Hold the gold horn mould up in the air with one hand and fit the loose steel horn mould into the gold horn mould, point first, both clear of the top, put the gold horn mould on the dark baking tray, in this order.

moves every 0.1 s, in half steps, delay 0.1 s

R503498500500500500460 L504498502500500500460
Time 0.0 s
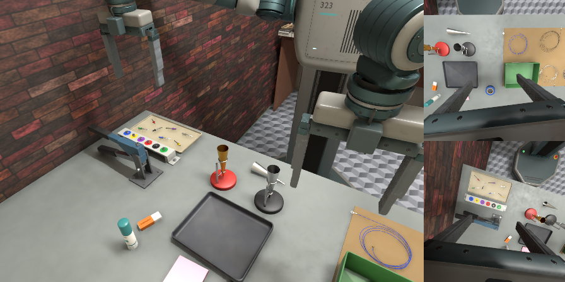C539 R450577417500600500590500456128e450524501 L552589322500600500590500456128e634533344

R507500499502502499460 L502502509500496500460
R512506496503504495460 L498508520500490500460
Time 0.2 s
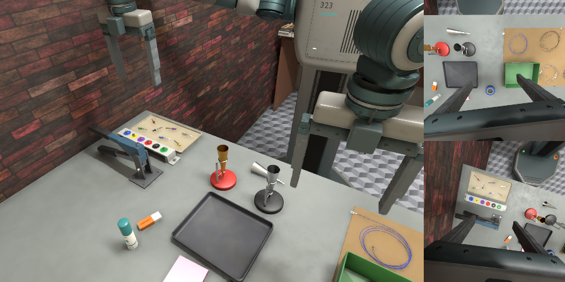C539 R450577417500600500590500456093e450524501 L552589323500600500590500456114e634533344

R524516489508510488466 L489520544500480500460
R537528476514518482500 L480532575500468500466
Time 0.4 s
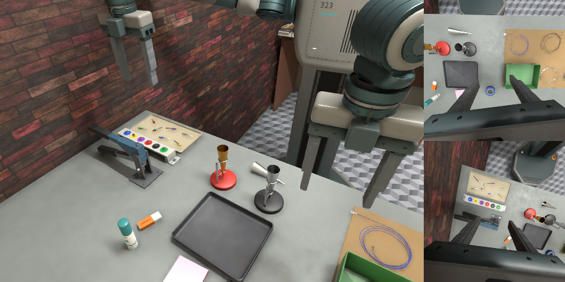C539 R451578416502600501589499454065e450524500 L552590324500600500591500459074e634533344

R556544461520526474500 L469542606500456500500
R573560444527534466500 L462546629500448500500
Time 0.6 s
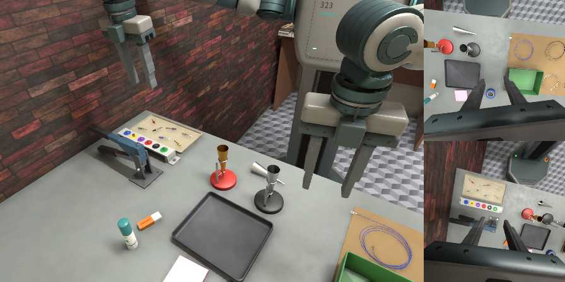C539 R454581414508600505586496449054e450524497 L550593331501600500595499468054e634534344

R588572433533540458500e513524372 L459548645501444502500
R596578424535544454500e519538363 L457546652501442502500
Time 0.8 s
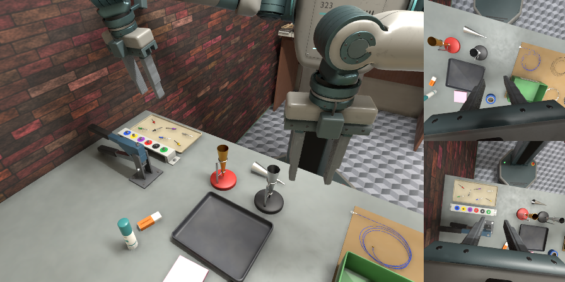C539 R461586409520597512580492440054e450525489 L546598342501600499599499484054e632536345

R599580419537546453500e526550365 L458546653501440502500
R601578418536546451500 L456546654503440500500
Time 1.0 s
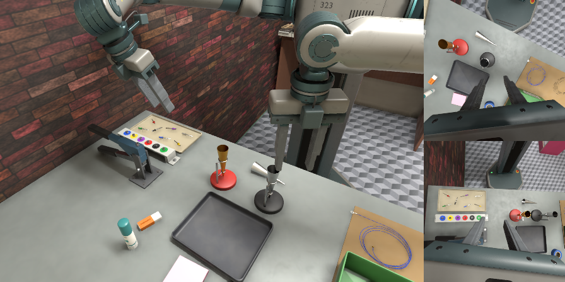C539 R469594402535592520569489429054e451528477 L542602355500600499600500501054e628538346

R597572423536546451500 L458554653503438500500
R593566431534546453500 L457560649503436500500
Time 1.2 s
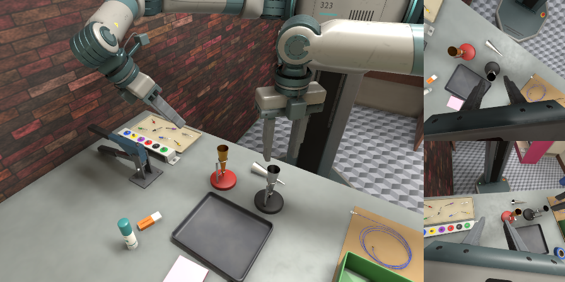C539 R475599397547585523561488421054e454533466 L539605365500600499599500514054e622540348

R583556444534544456500 L461572638501434502500
R575542459529540459500 L467584626501430502500
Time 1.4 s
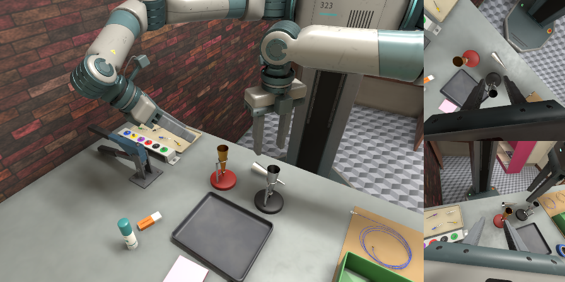C539 R483605391562575524547489413054e456540458 L535610378500600500595500533054e615542350

R560530473525534465500 L474592600501434502500
R546518484520528471500 L483590569501440502500
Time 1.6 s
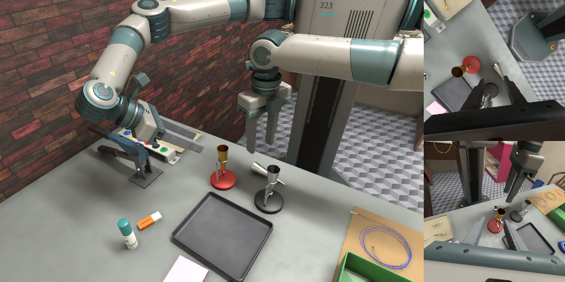C539 R491610386576561522533494406054e458547453 L531619391500600500583500555054e609546354

R532510492515520478500 L491574540501454502500
R523504497510514487500 L498556520500468500500
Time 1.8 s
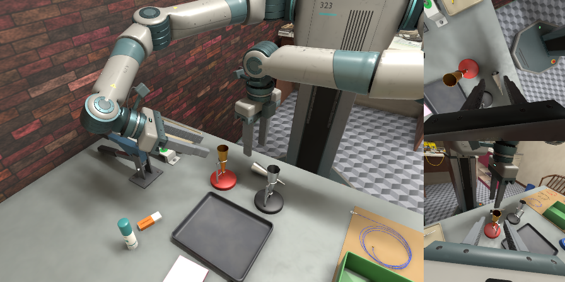C539 R494612385581555520526497404054e459552452 L530625396500600500575500566054e605551356

R516502500507508492500e505510496 L499534508500482500500
R512500503 L502518503
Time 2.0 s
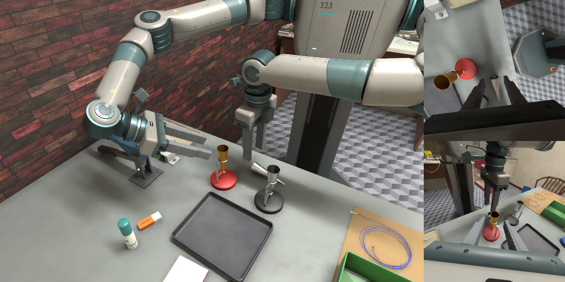C539 R496612384585550518521499402054e459555452 L529632398501600500566500575054e603555357

R508500504 L503508500
R507500502 L503504500
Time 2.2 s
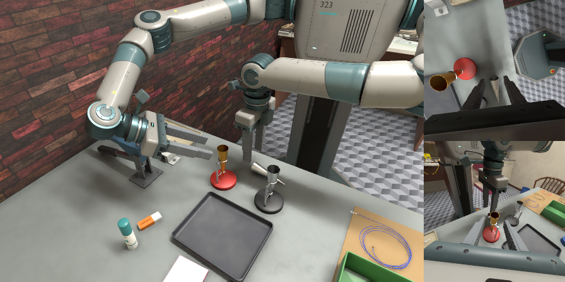C539 R496613384586548517520500402054e459555452 L529634398501600500564500577054e603556358

hold
hold
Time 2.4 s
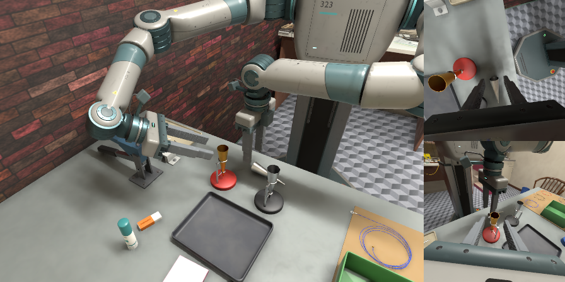C539 R497613384586548517520500402054e459555452 L529634398501600500564500577054e603557358

R504498502
hold
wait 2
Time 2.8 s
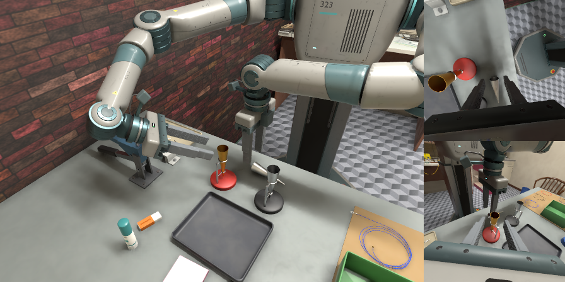C539 R497613384586548517520500402054e459555452 L529634398501600500564500577054e603557358

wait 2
R504496502 L504498502
R505494503 L506496501
hold
R504496502
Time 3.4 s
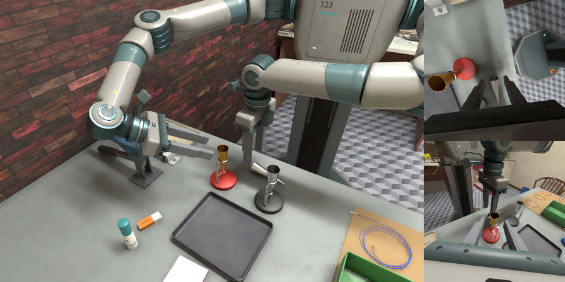C539 R497613384586548517520500402054e459555452 L529634398501600500564500577054e603557358

hold
hold
R518506504 L503516500501498502500
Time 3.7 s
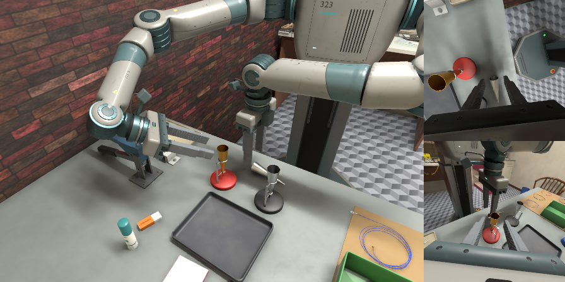C539 R497613384586548517520500402054e459555453 L529634398500600500564500577054e603557358

R533514507500502500500 L502532499501496502500
R547522511 L502548499
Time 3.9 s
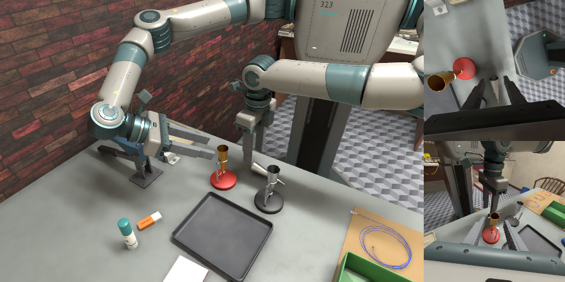C539 R498613385586548517520500402054e459555453 L529635398500600500564500577054e603557358

R549524510 L500552500
R540520509 L501544502
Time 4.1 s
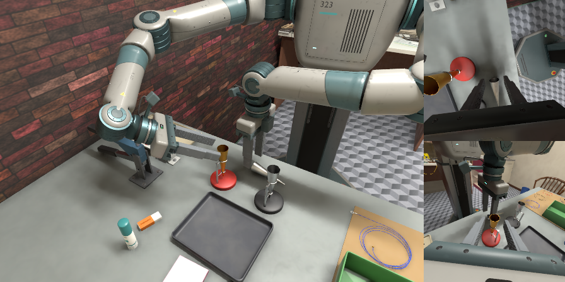C539 R502615385586548517519500402054e458555454 L529640398500600501563500578054e604560358

R529514508 L503532500
R517506505 L503516500
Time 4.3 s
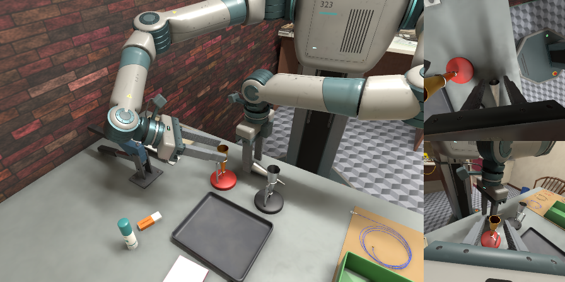C539 R505617386586548517519500402054e458556455 L529643398500600501563499578054e604563358

hold
hold
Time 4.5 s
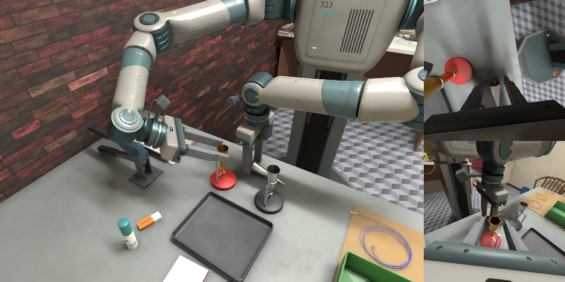C539 R507618386586548517519500402054e457557456 L529645398500600501563500578054e604564358

R504498502500500500460 L501498502500500500460
R504498502500500500460 L501498502500500500460
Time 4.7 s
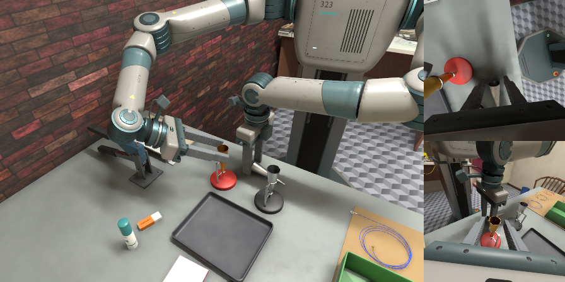C539 R507618386586548517519500402054e457557456 L529645398500600500563500578054e604564359

R503498500500500500460 L501498502500500500460
R501498502500500500490 L503498500498500501469
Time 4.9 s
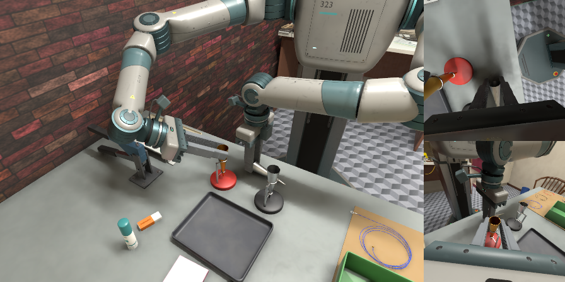C539 R507618386586548517519500402031e457557456 L529645398500600501563499578031e604564359

R501498502500500500490
R502498503498500501490
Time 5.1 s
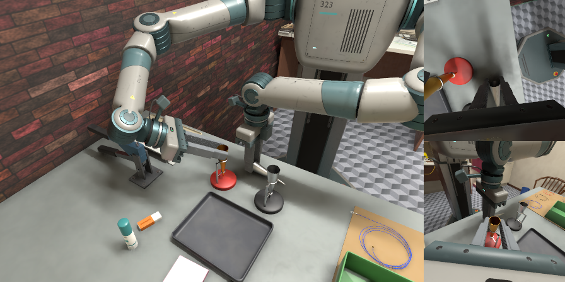C539 R507618386586548517519500402031e457557455 L529645398500600500563500578031e604564359

L503498500500500500500
hold
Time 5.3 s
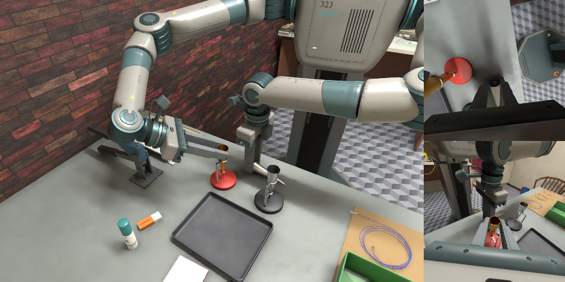C539 R507618386586548517519500402031e457557456 L529645398500600500563500578031e604564359

hold
hold
hold
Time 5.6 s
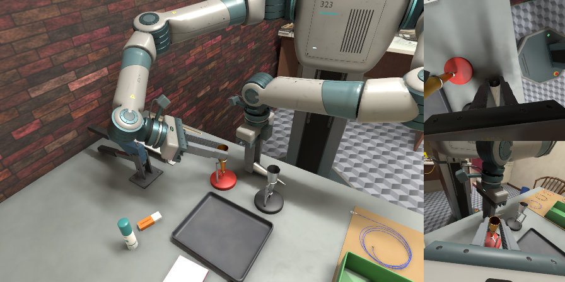C539 R507618386586548516519500402031e457557456 L529645398500600500563500578031e604564359

R503492500 L501488502
R503488500 L501474502501500502500
R503486500 L501448502502498506500
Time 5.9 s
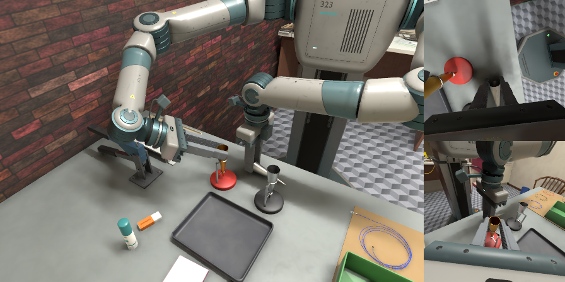C539 R507618386586549516519500402031e457557456 L529645398500600500563500578031e604564359

L500424500504496512500
L496396498509492524500
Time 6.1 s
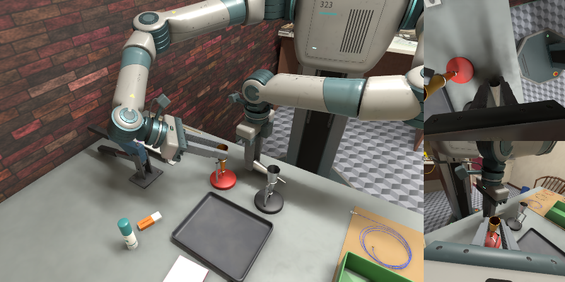C539 R507617386586549517519500402031e457556456 L529642398499600501563500578031e604562358

L492376499513488533500
L488364494517486538500
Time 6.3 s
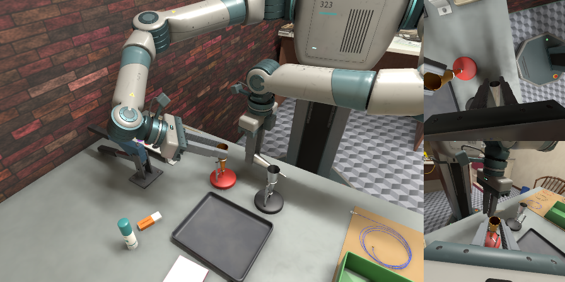C539 R507617386586549516519500402031e457556456 L529634398493600502561502579031e607558355

L488358492518484542500
L486356488519484544500
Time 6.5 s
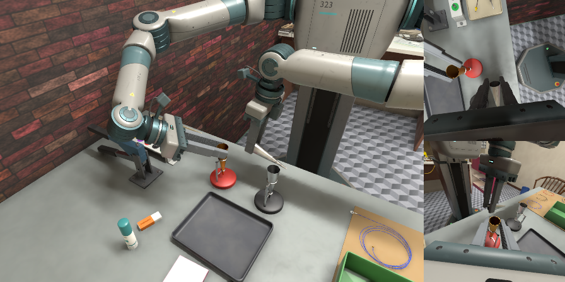C539 R507617386586549516519500402031e457556456 L527623397482598506557505582031e614555351

L483354485519484546500
L481354479520484548500
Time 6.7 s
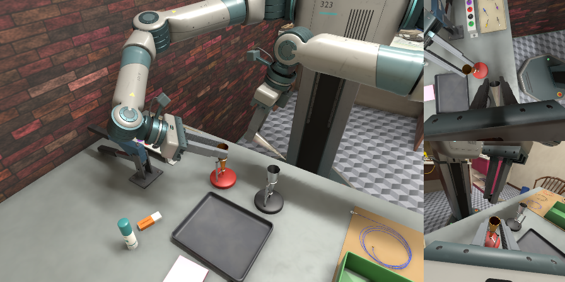C539 R507617386586549516519500402031e457556456 L526613397473596509554507584031e621552348

L482356474520482551500e586494473
L481356469522480554500
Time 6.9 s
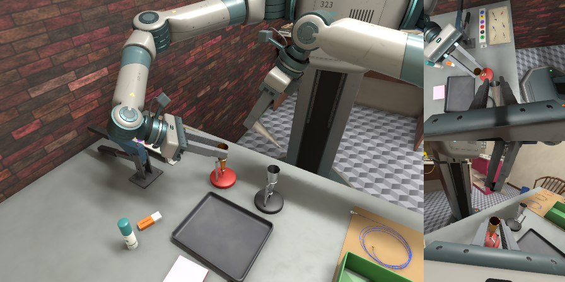C539 R507617386586549516519500402031e457556456 L525601395459590513548509587031e628551345

L480358465522480557500
L479364461523480558500
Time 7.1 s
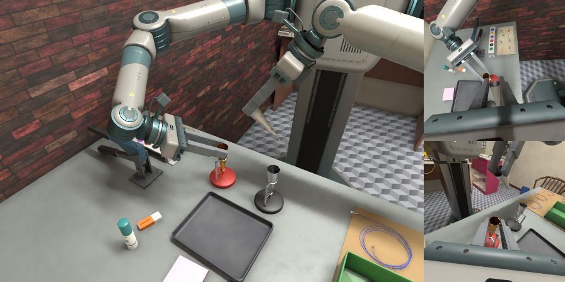C539 R507617386586549516519500402031e457556456 L523589393446583515542511590031e635550343

L478374456524480560500
L478390453524478560500
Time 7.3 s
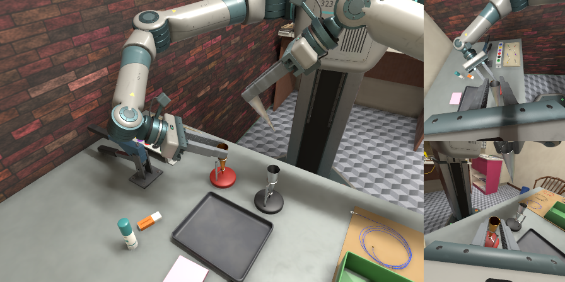C539 R507617386586549516519500402031e457556456 L520574389429568517533511594031e641552342

L480408452524478560500
L484428454522480557500
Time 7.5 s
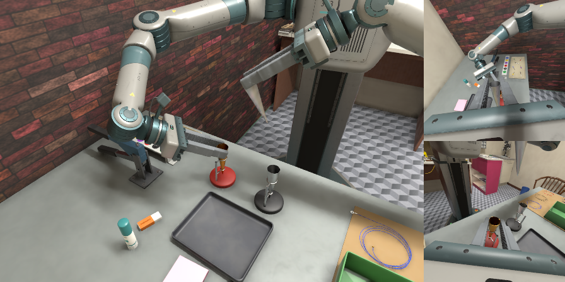C539 R507617386586549516519500402030e457556456 L519566386420557517527510596031e647557341

L486448457520482551500
L490466465515486542500
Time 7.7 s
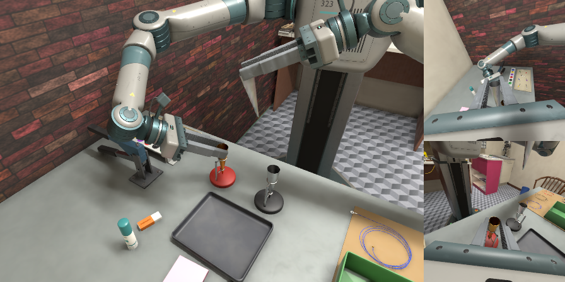C539 R507617386586549516519500402030e457556456 L516557380409538514518506598031e650565342

L493480472512488534500e511584520
Re504502492 L495490481509492524500e507564515
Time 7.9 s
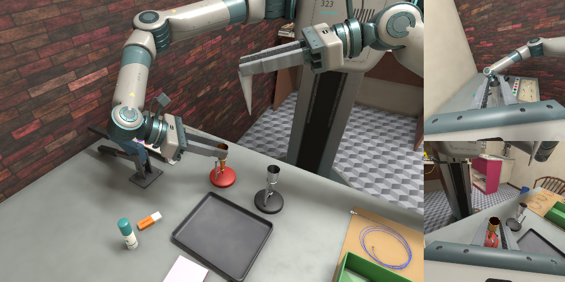C539 R507617386586549516519500402030e457556456 L516554378405528512514503599031e652573344

L498494488505494516500e504548512
Le501526507
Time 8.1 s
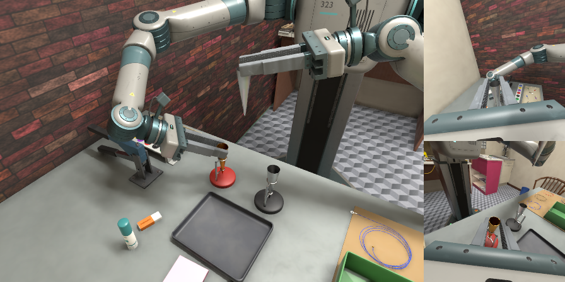C539 R507617386586549516519499402030e457556456 L515553375402518510510501599031e653579345

L502498499501498504500
hold
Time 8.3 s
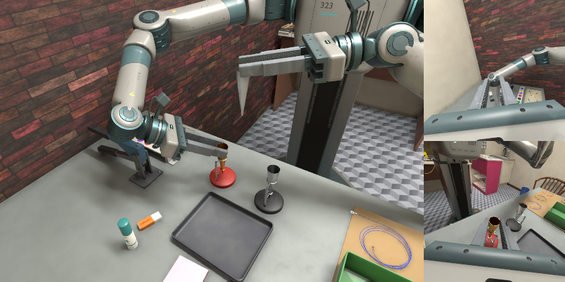C539 R507617386586549516519499402030e457556456 L514552374401513509509500600031e653582346

hold
hold
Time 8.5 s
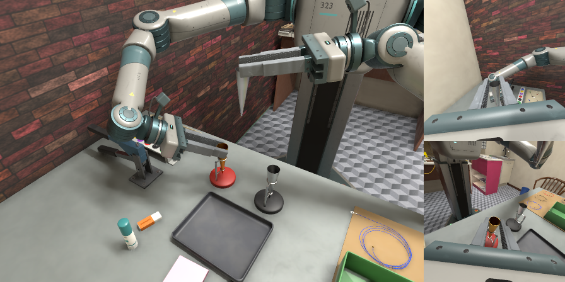C539 R507617386586549516519499402030e457556456 L514552374401513508508500600031e653583346

R504484502500500500504
R504466502
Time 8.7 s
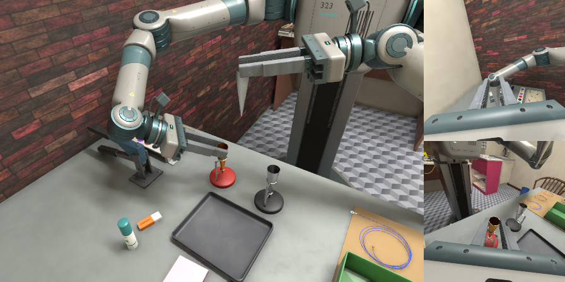C539 R507617386586549516519499402030e457556456 L514552374401513508508500600031e653583346

R503430500
R504402499500502500500e495454507 Le500498500
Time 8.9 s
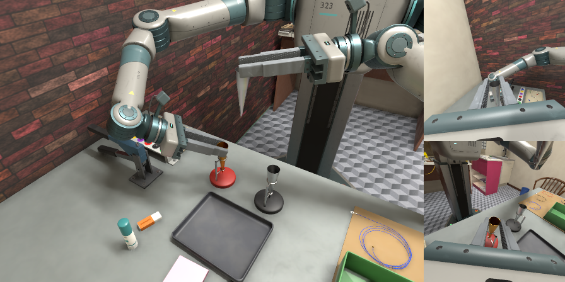C539 R507615386586548516519499402031e457555456 L514552374401513508508500600031e653583346

R513384487500512500500e489444519
R526386475502524499500e490444526 Le504498499
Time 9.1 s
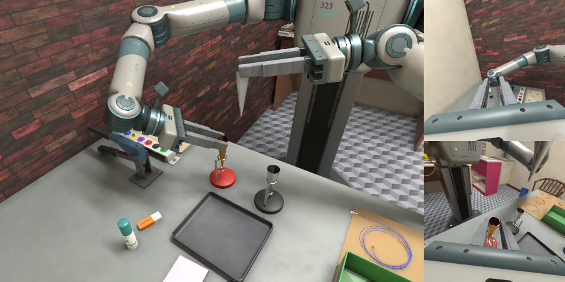C539 R507607386586549516519499402031e456551458 L514552374401513508508500600031e653583346

R542414454502534499500
R551446442502536499500
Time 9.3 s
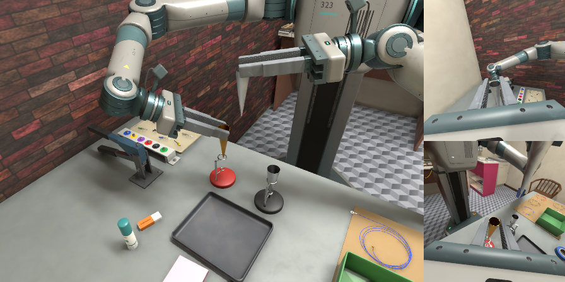C539 R508600385586549513515499401031e455546460 L514552374401513508508500600031e653583346

R548472444502532499500
R536484459499524498500
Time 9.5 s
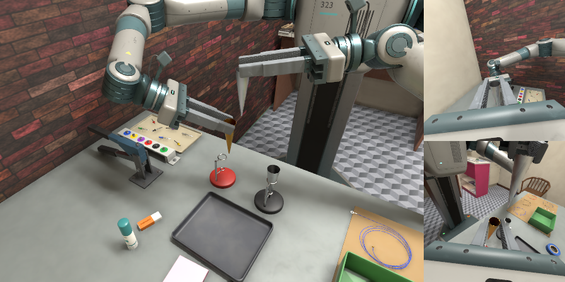C539 R513592380587549502503500400031e454543462 L514552374401513508508500600031e653583346

R521488478
R509490493
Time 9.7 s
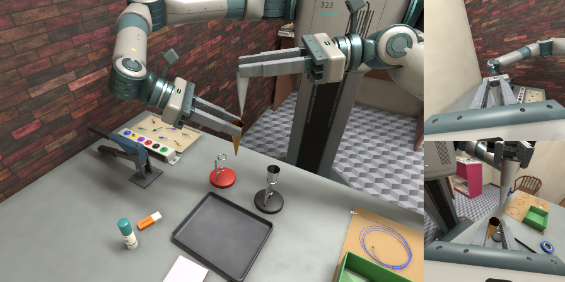C539 R516590375587548496495501400031e454543462 L514552374401513508508500600031e653583346

R504492499500502500500
hold
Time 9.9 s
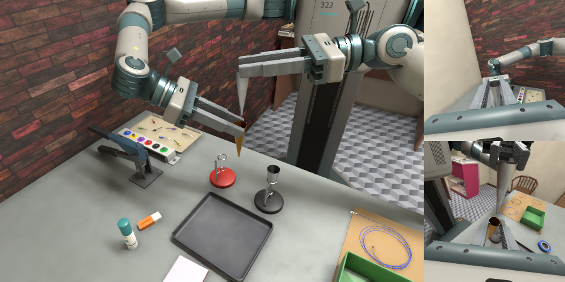C539 R517590374587548493492500400031e454542463 L514552374401513508508500600031e653583346

hold
hold
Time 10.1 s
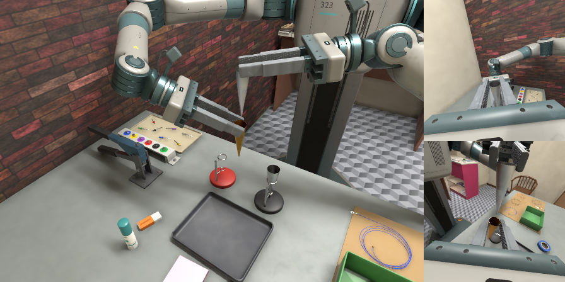C539 R517589374587548493492500400031e454542463 L514552374401513508508500600031e653583346

L502510496507500499500
L501528489513500500500
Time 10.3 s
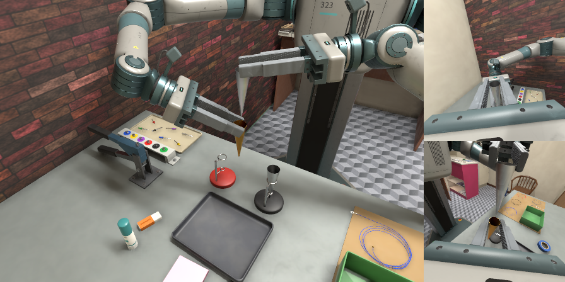C539 R517589374587548493492500400031e454542463 L514552374401513508508500600031e653583346

L500558487518500501500
L501582492518500501500
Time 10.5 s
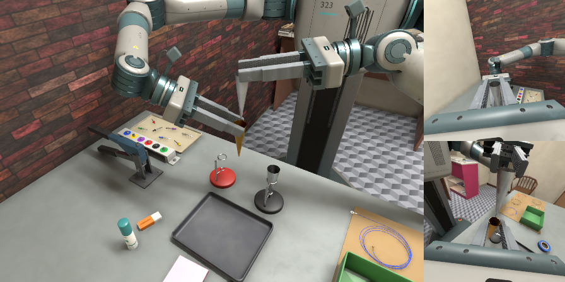C539 R517589374587548493492500400031e454542463 L514554373401513509508497600031e653584347

L503596500e522568528
L502596506e522562528
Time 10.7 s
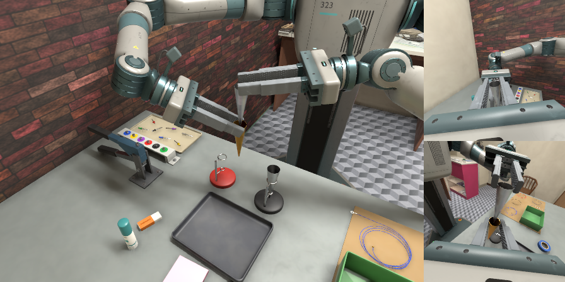C539 R517589374587548493492500400031e454542463 L514563372401512510509490599031e655589349

L502582509e519550524
L502568509e513540520
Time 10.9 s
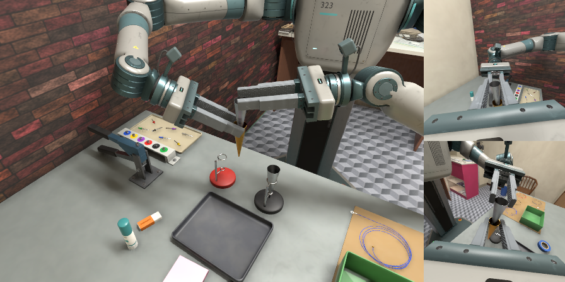C539 R517589374587548493492500400031e454542463 L514569372401512510508489599031e657595351

L503548508e511526514
L504530505500500500510
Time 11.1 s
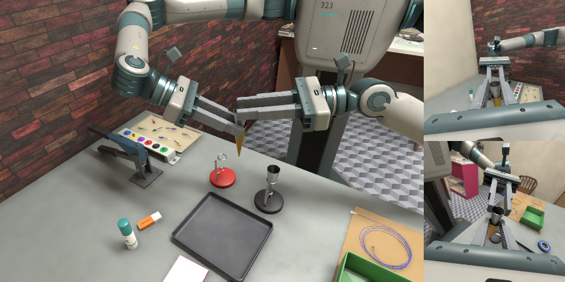C539 R517589374587548493492500400031e454542463 L514576373401512510508489599031e658599353

L502514503500500500508
hold
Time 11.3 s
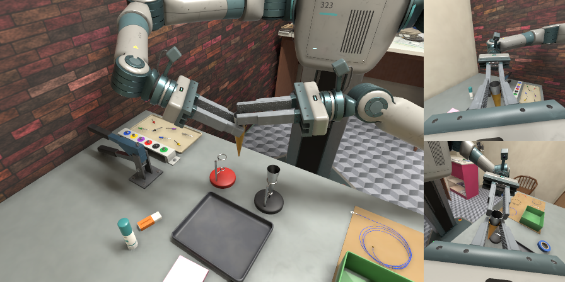C539 R517589374587548493492500400031e454542463 L514580374401512510508489599041e659601354

hold
hold
hold
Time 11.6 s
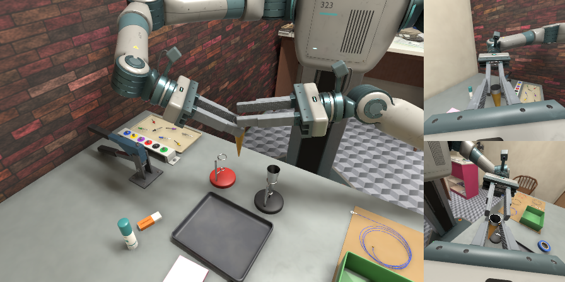C539 R517589374587548493492500400031e454542463 L514580374401512510508489599039e659602355

L504498502500500500462
hold
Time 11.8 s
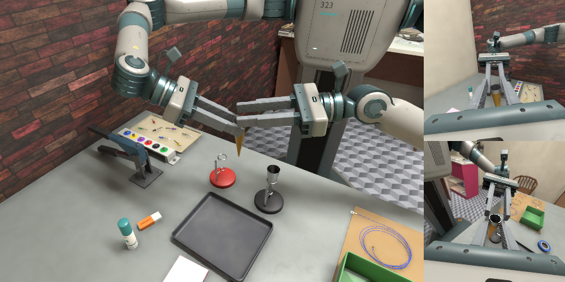C539 R517589374587548493492500400031e454542463 L514580374401512510508489599025e659602355

hold
hold
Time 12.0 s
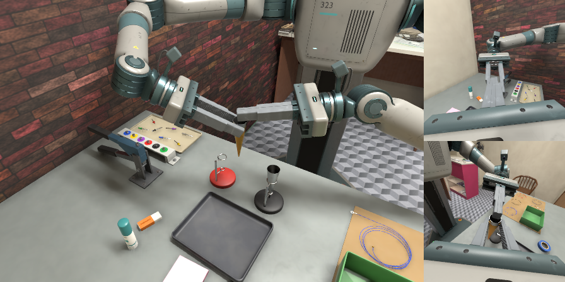C539 R517589374587548493492500400031e454542463 L514580374401512510508489599000e659602355

L500498503499500506500
L497500502501498514500
L494504505502498522500
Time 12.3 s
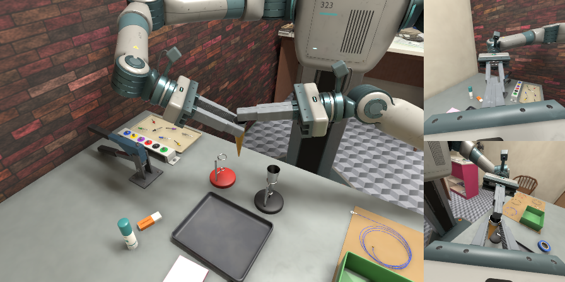C539 R517589374587548493492500400031e454542463 L514580374401512510508489599000e659602355

L492508503501498520500
L495508504500498516500
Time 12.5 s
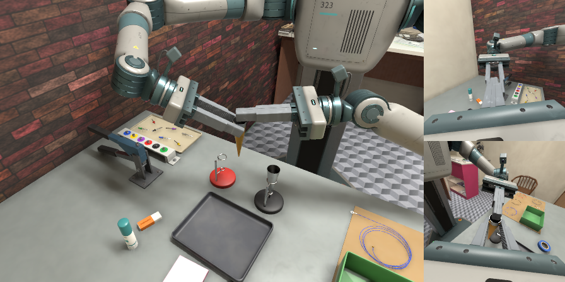C539 R517589374587548493492500400031e454542463 L513580374401508509509489599000e659606358

L498510504
L501512504
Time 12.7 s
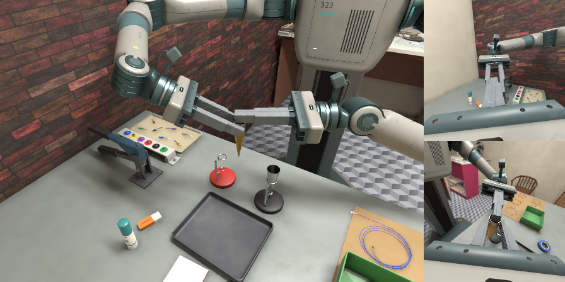C539 R517589374587548493492500400031e454542463 L512581374400502509509489599000e659610360

L502514503
hold
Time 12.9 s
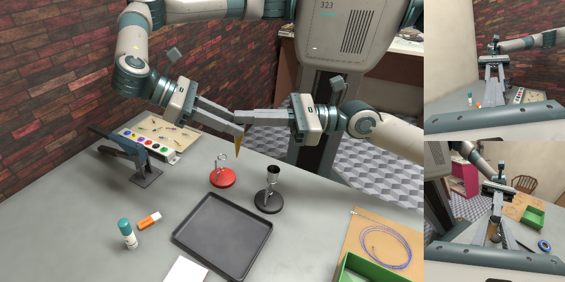C539 R517590374587548493492500400031e454542463 L512582374400499509509489599000e659611361

hold
L501508502
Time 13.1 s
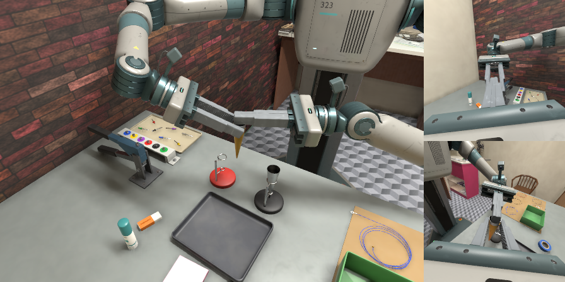C539 R517590374587549493492501400031e454542463 L512582374400498508509489599000e659612362

hold
hold
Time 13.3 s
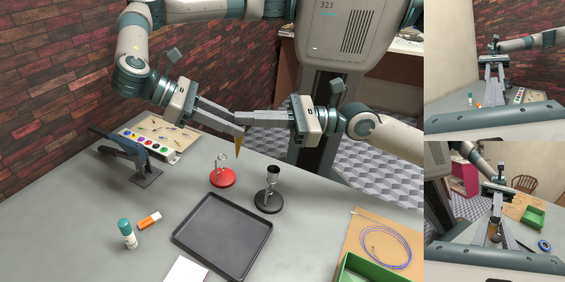C539 R517590374587549493492500400031e454542463 L512583374400498508508490599000e659612362

L502510503
L502512503
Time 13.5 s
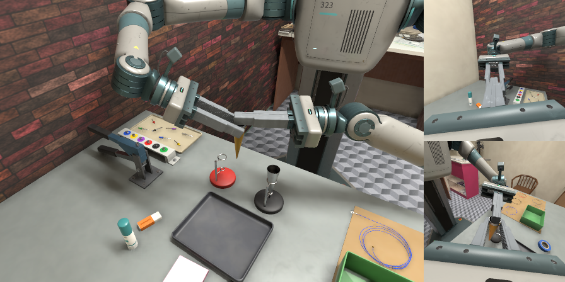C539 R517590374587549493492500400031e454542463 L512583374400498508508490599000e659612362

L502512506
L501512504
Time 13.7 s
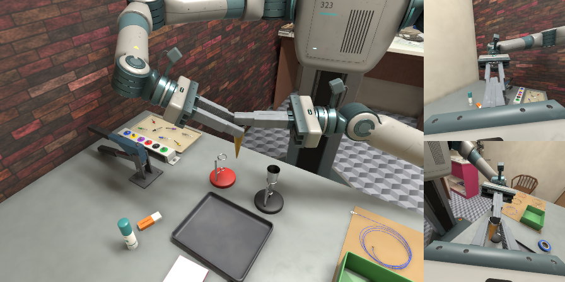C539 R517590374587549493492500400031e454542463 L512583374400498508508490599000e659612362

hold
hold
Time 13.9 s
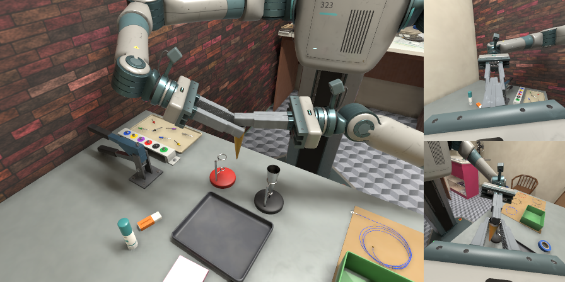C539 R517590374587549493492500400031e454542463 L512584374400498508508490599000e659613362

R503496500499500498490 L502496503
L508486501
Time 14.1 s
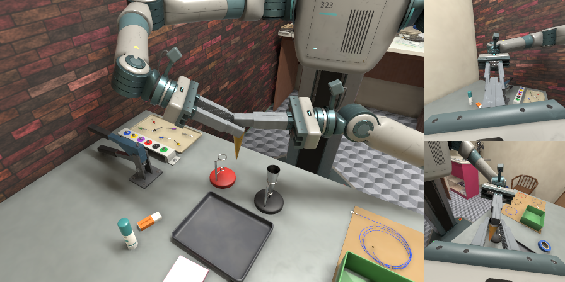C539 R517590374587549493492500400031e454542463 L512584374400498508508490599000e659613362

L533482494500500490500e526462472
R503500500501500502500 L567484485499500480540
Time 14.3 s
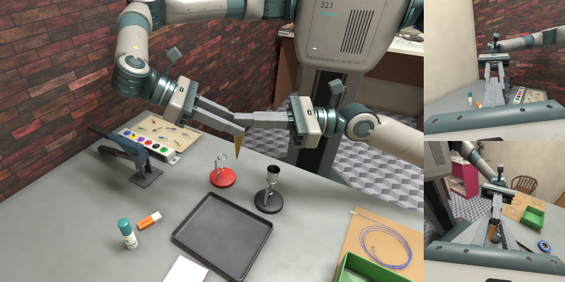C539 R517589374588548493492500400031e454542463 L512583374400499508508489599000e659613362

R503504495501500504500 L607498471497500467540
R505510483502500509500 L634516460496500457540
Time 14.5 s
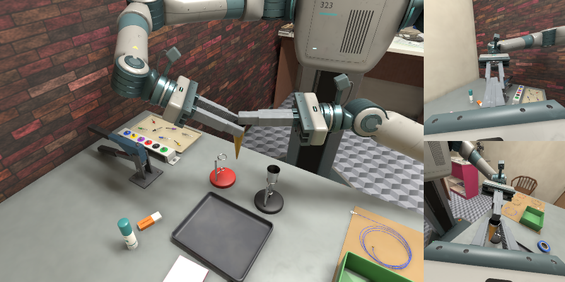C539 R517589374588548493492500400031e454542463 L515582374400501508508489599000e663609359

R505520468504502518500 L651534452496502450521e641356447
R507532454505502532500e528466442 L656544448496502450500e642354464
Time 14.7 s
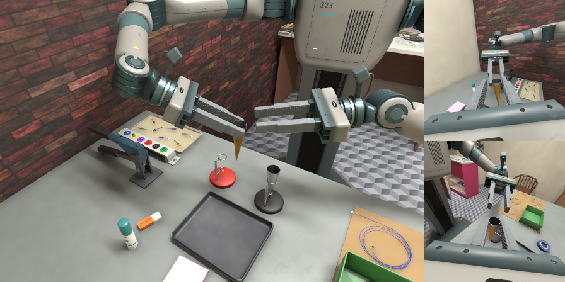C539 R517590373587550493492500400031e454542462 L527583370401515508506489599042e673600354

R504550438507504548500e542448421 L653548445497502451500e634368483
R503562426510504561500e557436404 L647546450497500454500e617392499
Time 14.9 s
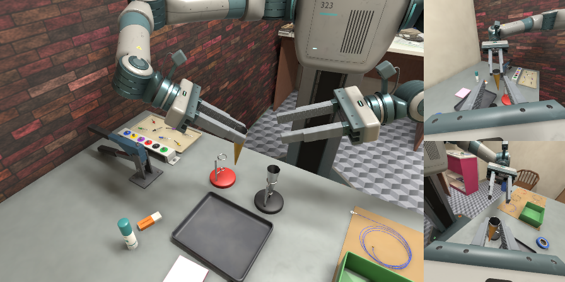C539 R517593369583556494491501400031e456540458 L540587365405529508505490599054e686588351

R499572422511506568500e572432392 L629540457498500458500e593416508
R495578423510506574500 L608532466498502466500e570436511
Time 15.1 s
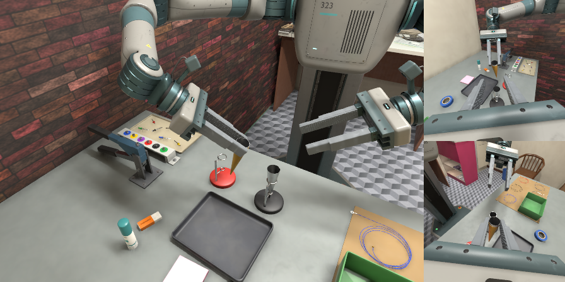C539 R518598363573568495490503401031e460535450 L552591361410542507503490599054e697578350

R493584427510506577500 L578522476497502474500
R491586433510504577500 L552512485499502483500
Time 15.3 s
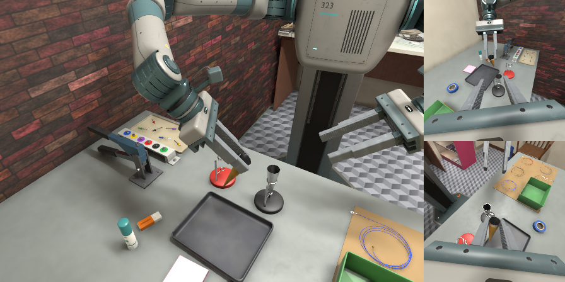C539 R518603358562579496489504401031e467529441 L560593358413550507502491600054e704572352

R488588440511504575500e619474383 L526504495
R485586446511504575500e623498388 L512502498501500494500
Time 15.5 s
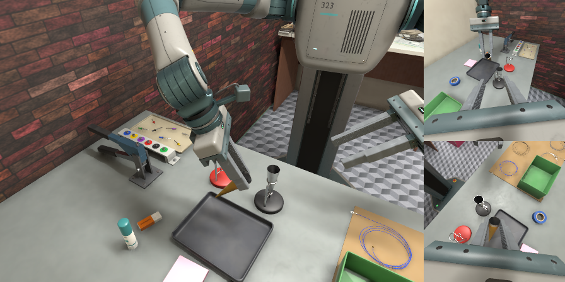C539 R517610351543590498486505401031e476524431 L567595356417556507502491600054e707569352

R484586454511506575500e616534395
R484584464510504574500e612558403 L500498503499500498500
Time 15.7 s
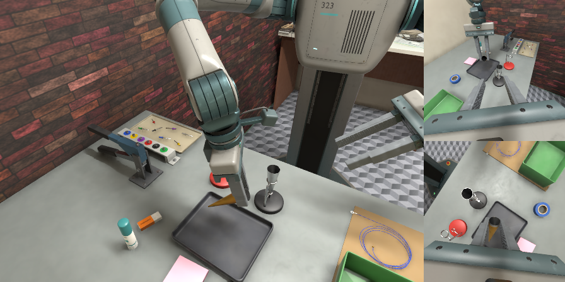C539 R516620345517599503484505401031e486523421 L569596355419558507502491600054e708569353

R486576473507504566500e600566421
R489568480506504556500e590572436
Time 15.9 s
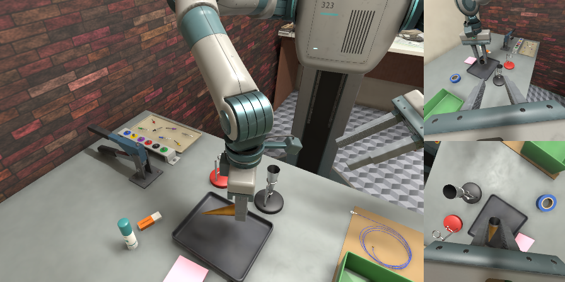C539 R514627341495600506481505402031e495527413 L569596355419558507502491600054e708568353

R493562488504502538500e565574453
R497562492e543566471
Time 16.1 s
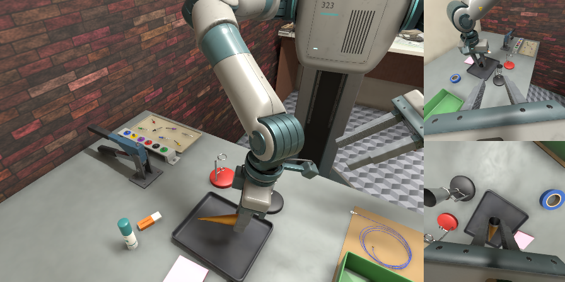C539 R513633339478597508479504402031e503532407 L569596355419558507502491600054e708568353

R498550497
R498536501
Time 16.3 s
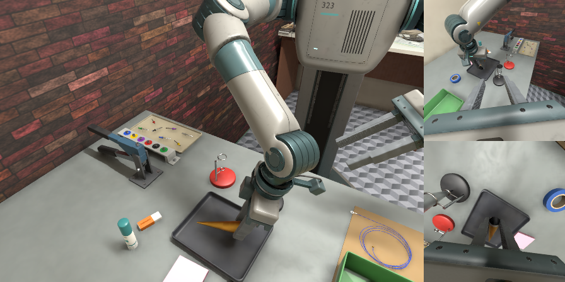C539 R513639338471595510479504402031e507538404 L569596355419558507502491600054e708568352

R500520503
R500512503 L500498503
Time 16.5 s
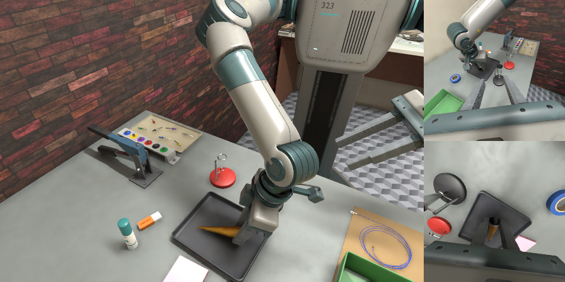C539 R513643337470595510479503402031e508541404 L569596355419558507502491600054e708569352

hold
hold
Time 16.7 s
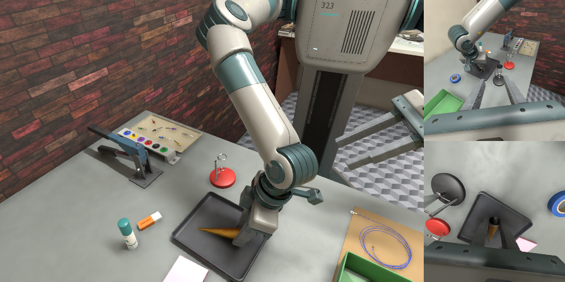C539 R513644337470595510479503402031e508541403 L569596355419558507502491600054e708569352

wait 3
L497498502
L495498504
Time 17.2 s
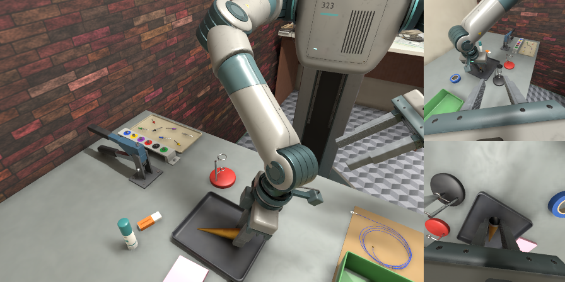C539 R513644337470595510479503402031e508542403 L569596355419558507502491600054e708569352

hold
hold
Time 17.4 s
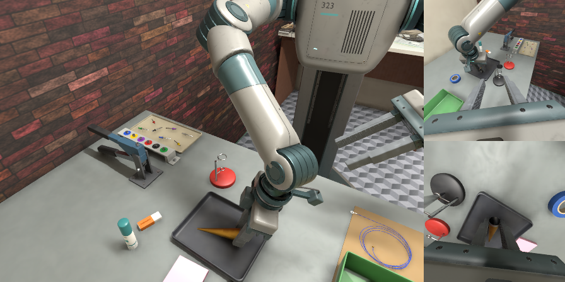C539 R513644337470595510479503402031e508542403 L569596355419558507502491600054e708569352

hold
R500500503500500500515
R500496503500500500533
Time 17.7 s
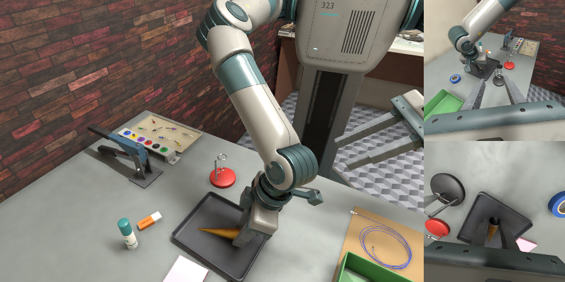C539 R513644337470595510479503402031e508542403 L569596355419558507502491600054e707569352

R500482503
R501458504 L498498504
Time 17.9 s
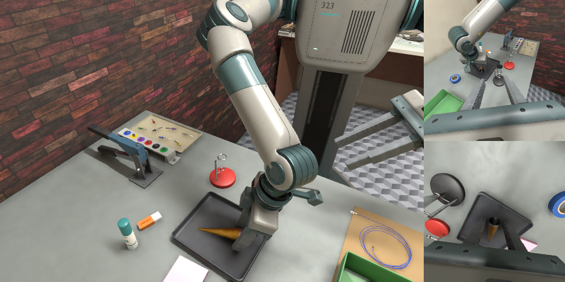C539 R513644337470595510479503402064e508542403 L569596355419558507502491600054e707569352

R502422509 L498498504
R503388513
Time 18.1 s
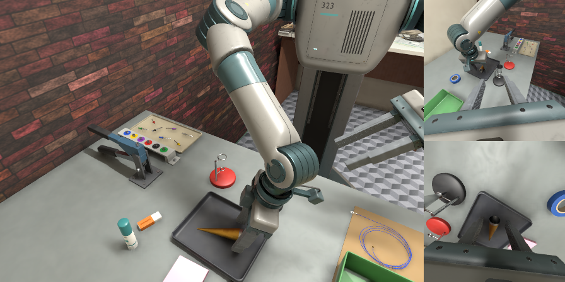C539 R513643337470595510479503402064e508540404 L569596355419558507502491600054e707569352

R505368522
R505366526
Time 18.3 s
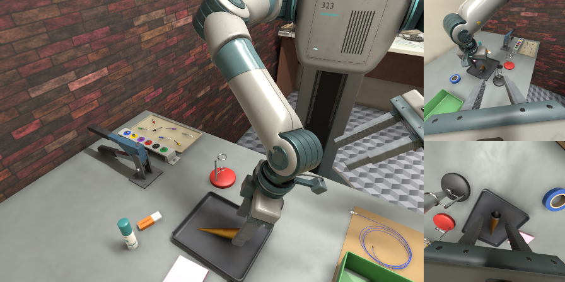C539 R513634338470595509479503402064e506534405 L569596355419558507502491600054e707569352

R503390526
R503422520
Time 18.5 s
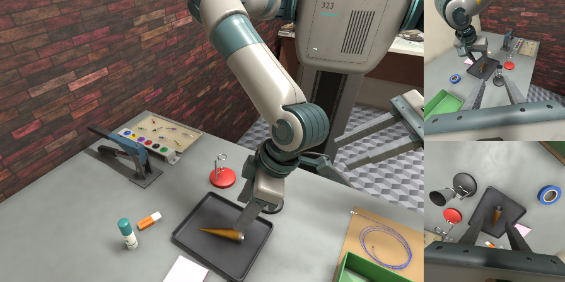C539 R514622340470595509479503402064e504526408 L569596355419558507502491600054e707569352

R502456512
hold
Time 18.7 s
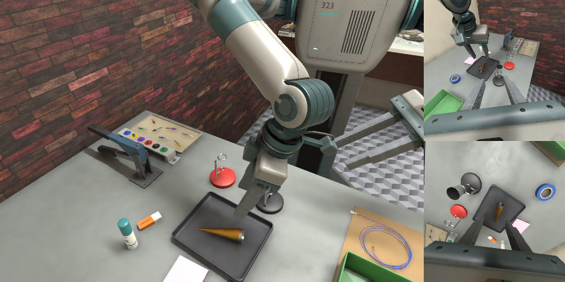C539 R514614342470595509479503402064e503521410 L569596355419558507502491600054e707569352

hold
hold
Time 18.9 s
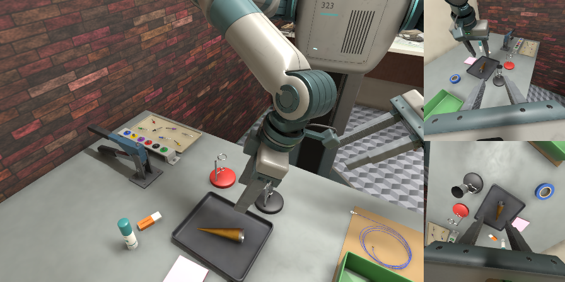C539 R514612342470595509479503402064e503519410 L569596355419558507502491600054e707569352

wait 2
R498498504
R495500504
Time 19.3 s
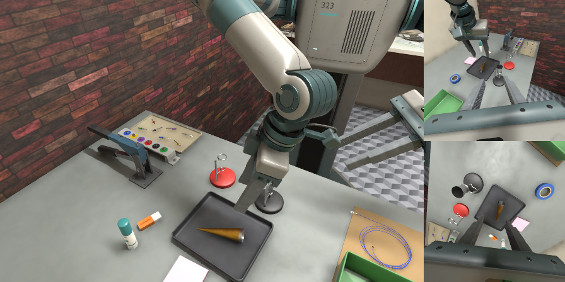C539 R514612342470595510479503402064e503519410 L569596355419558507502491600054e707569352

hold
hold
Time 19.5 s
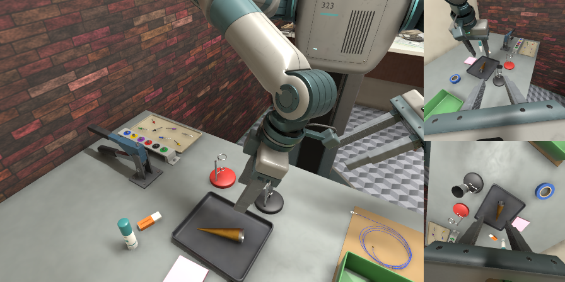C539 R514612342470595510479503402064e503519410 L569596355419558507502491600054e707569352

R498498504
hold
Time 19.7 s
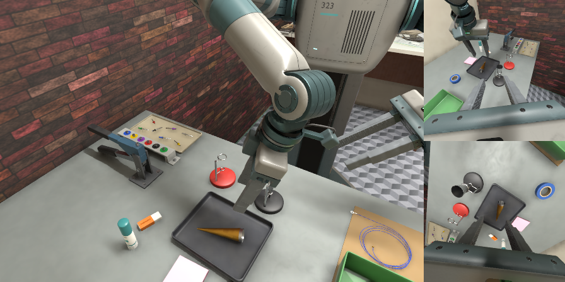C539 R514612342470595510479503402064e503520410 L569596355419558507502491600054e707569352

hold
hold
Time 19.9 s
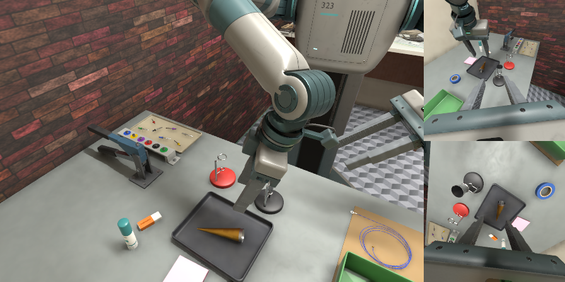C539 R514612342470595510479503402064e503520410 L569596355419558507502491600054e707569352

hold
hold
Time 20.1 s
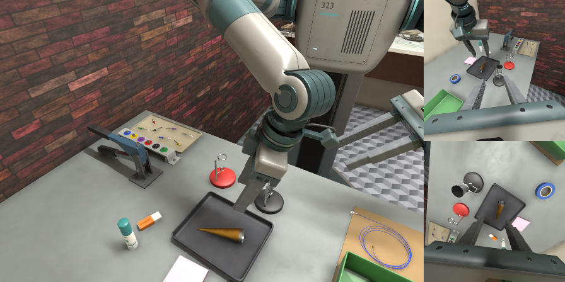C539 R514612342470595510479503402064e503519410 L569596355419558507502491600054e707569352

hold
hold
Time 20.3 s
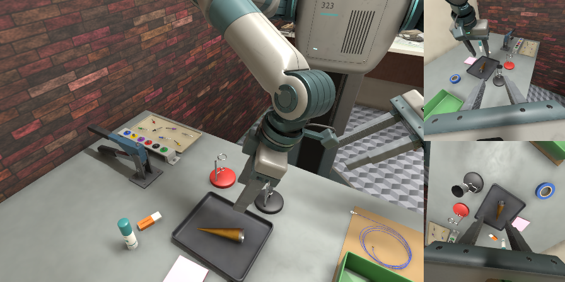C539 R514612342470595510479503402064e503519410 L569596355419558507502491600054e707569352

done
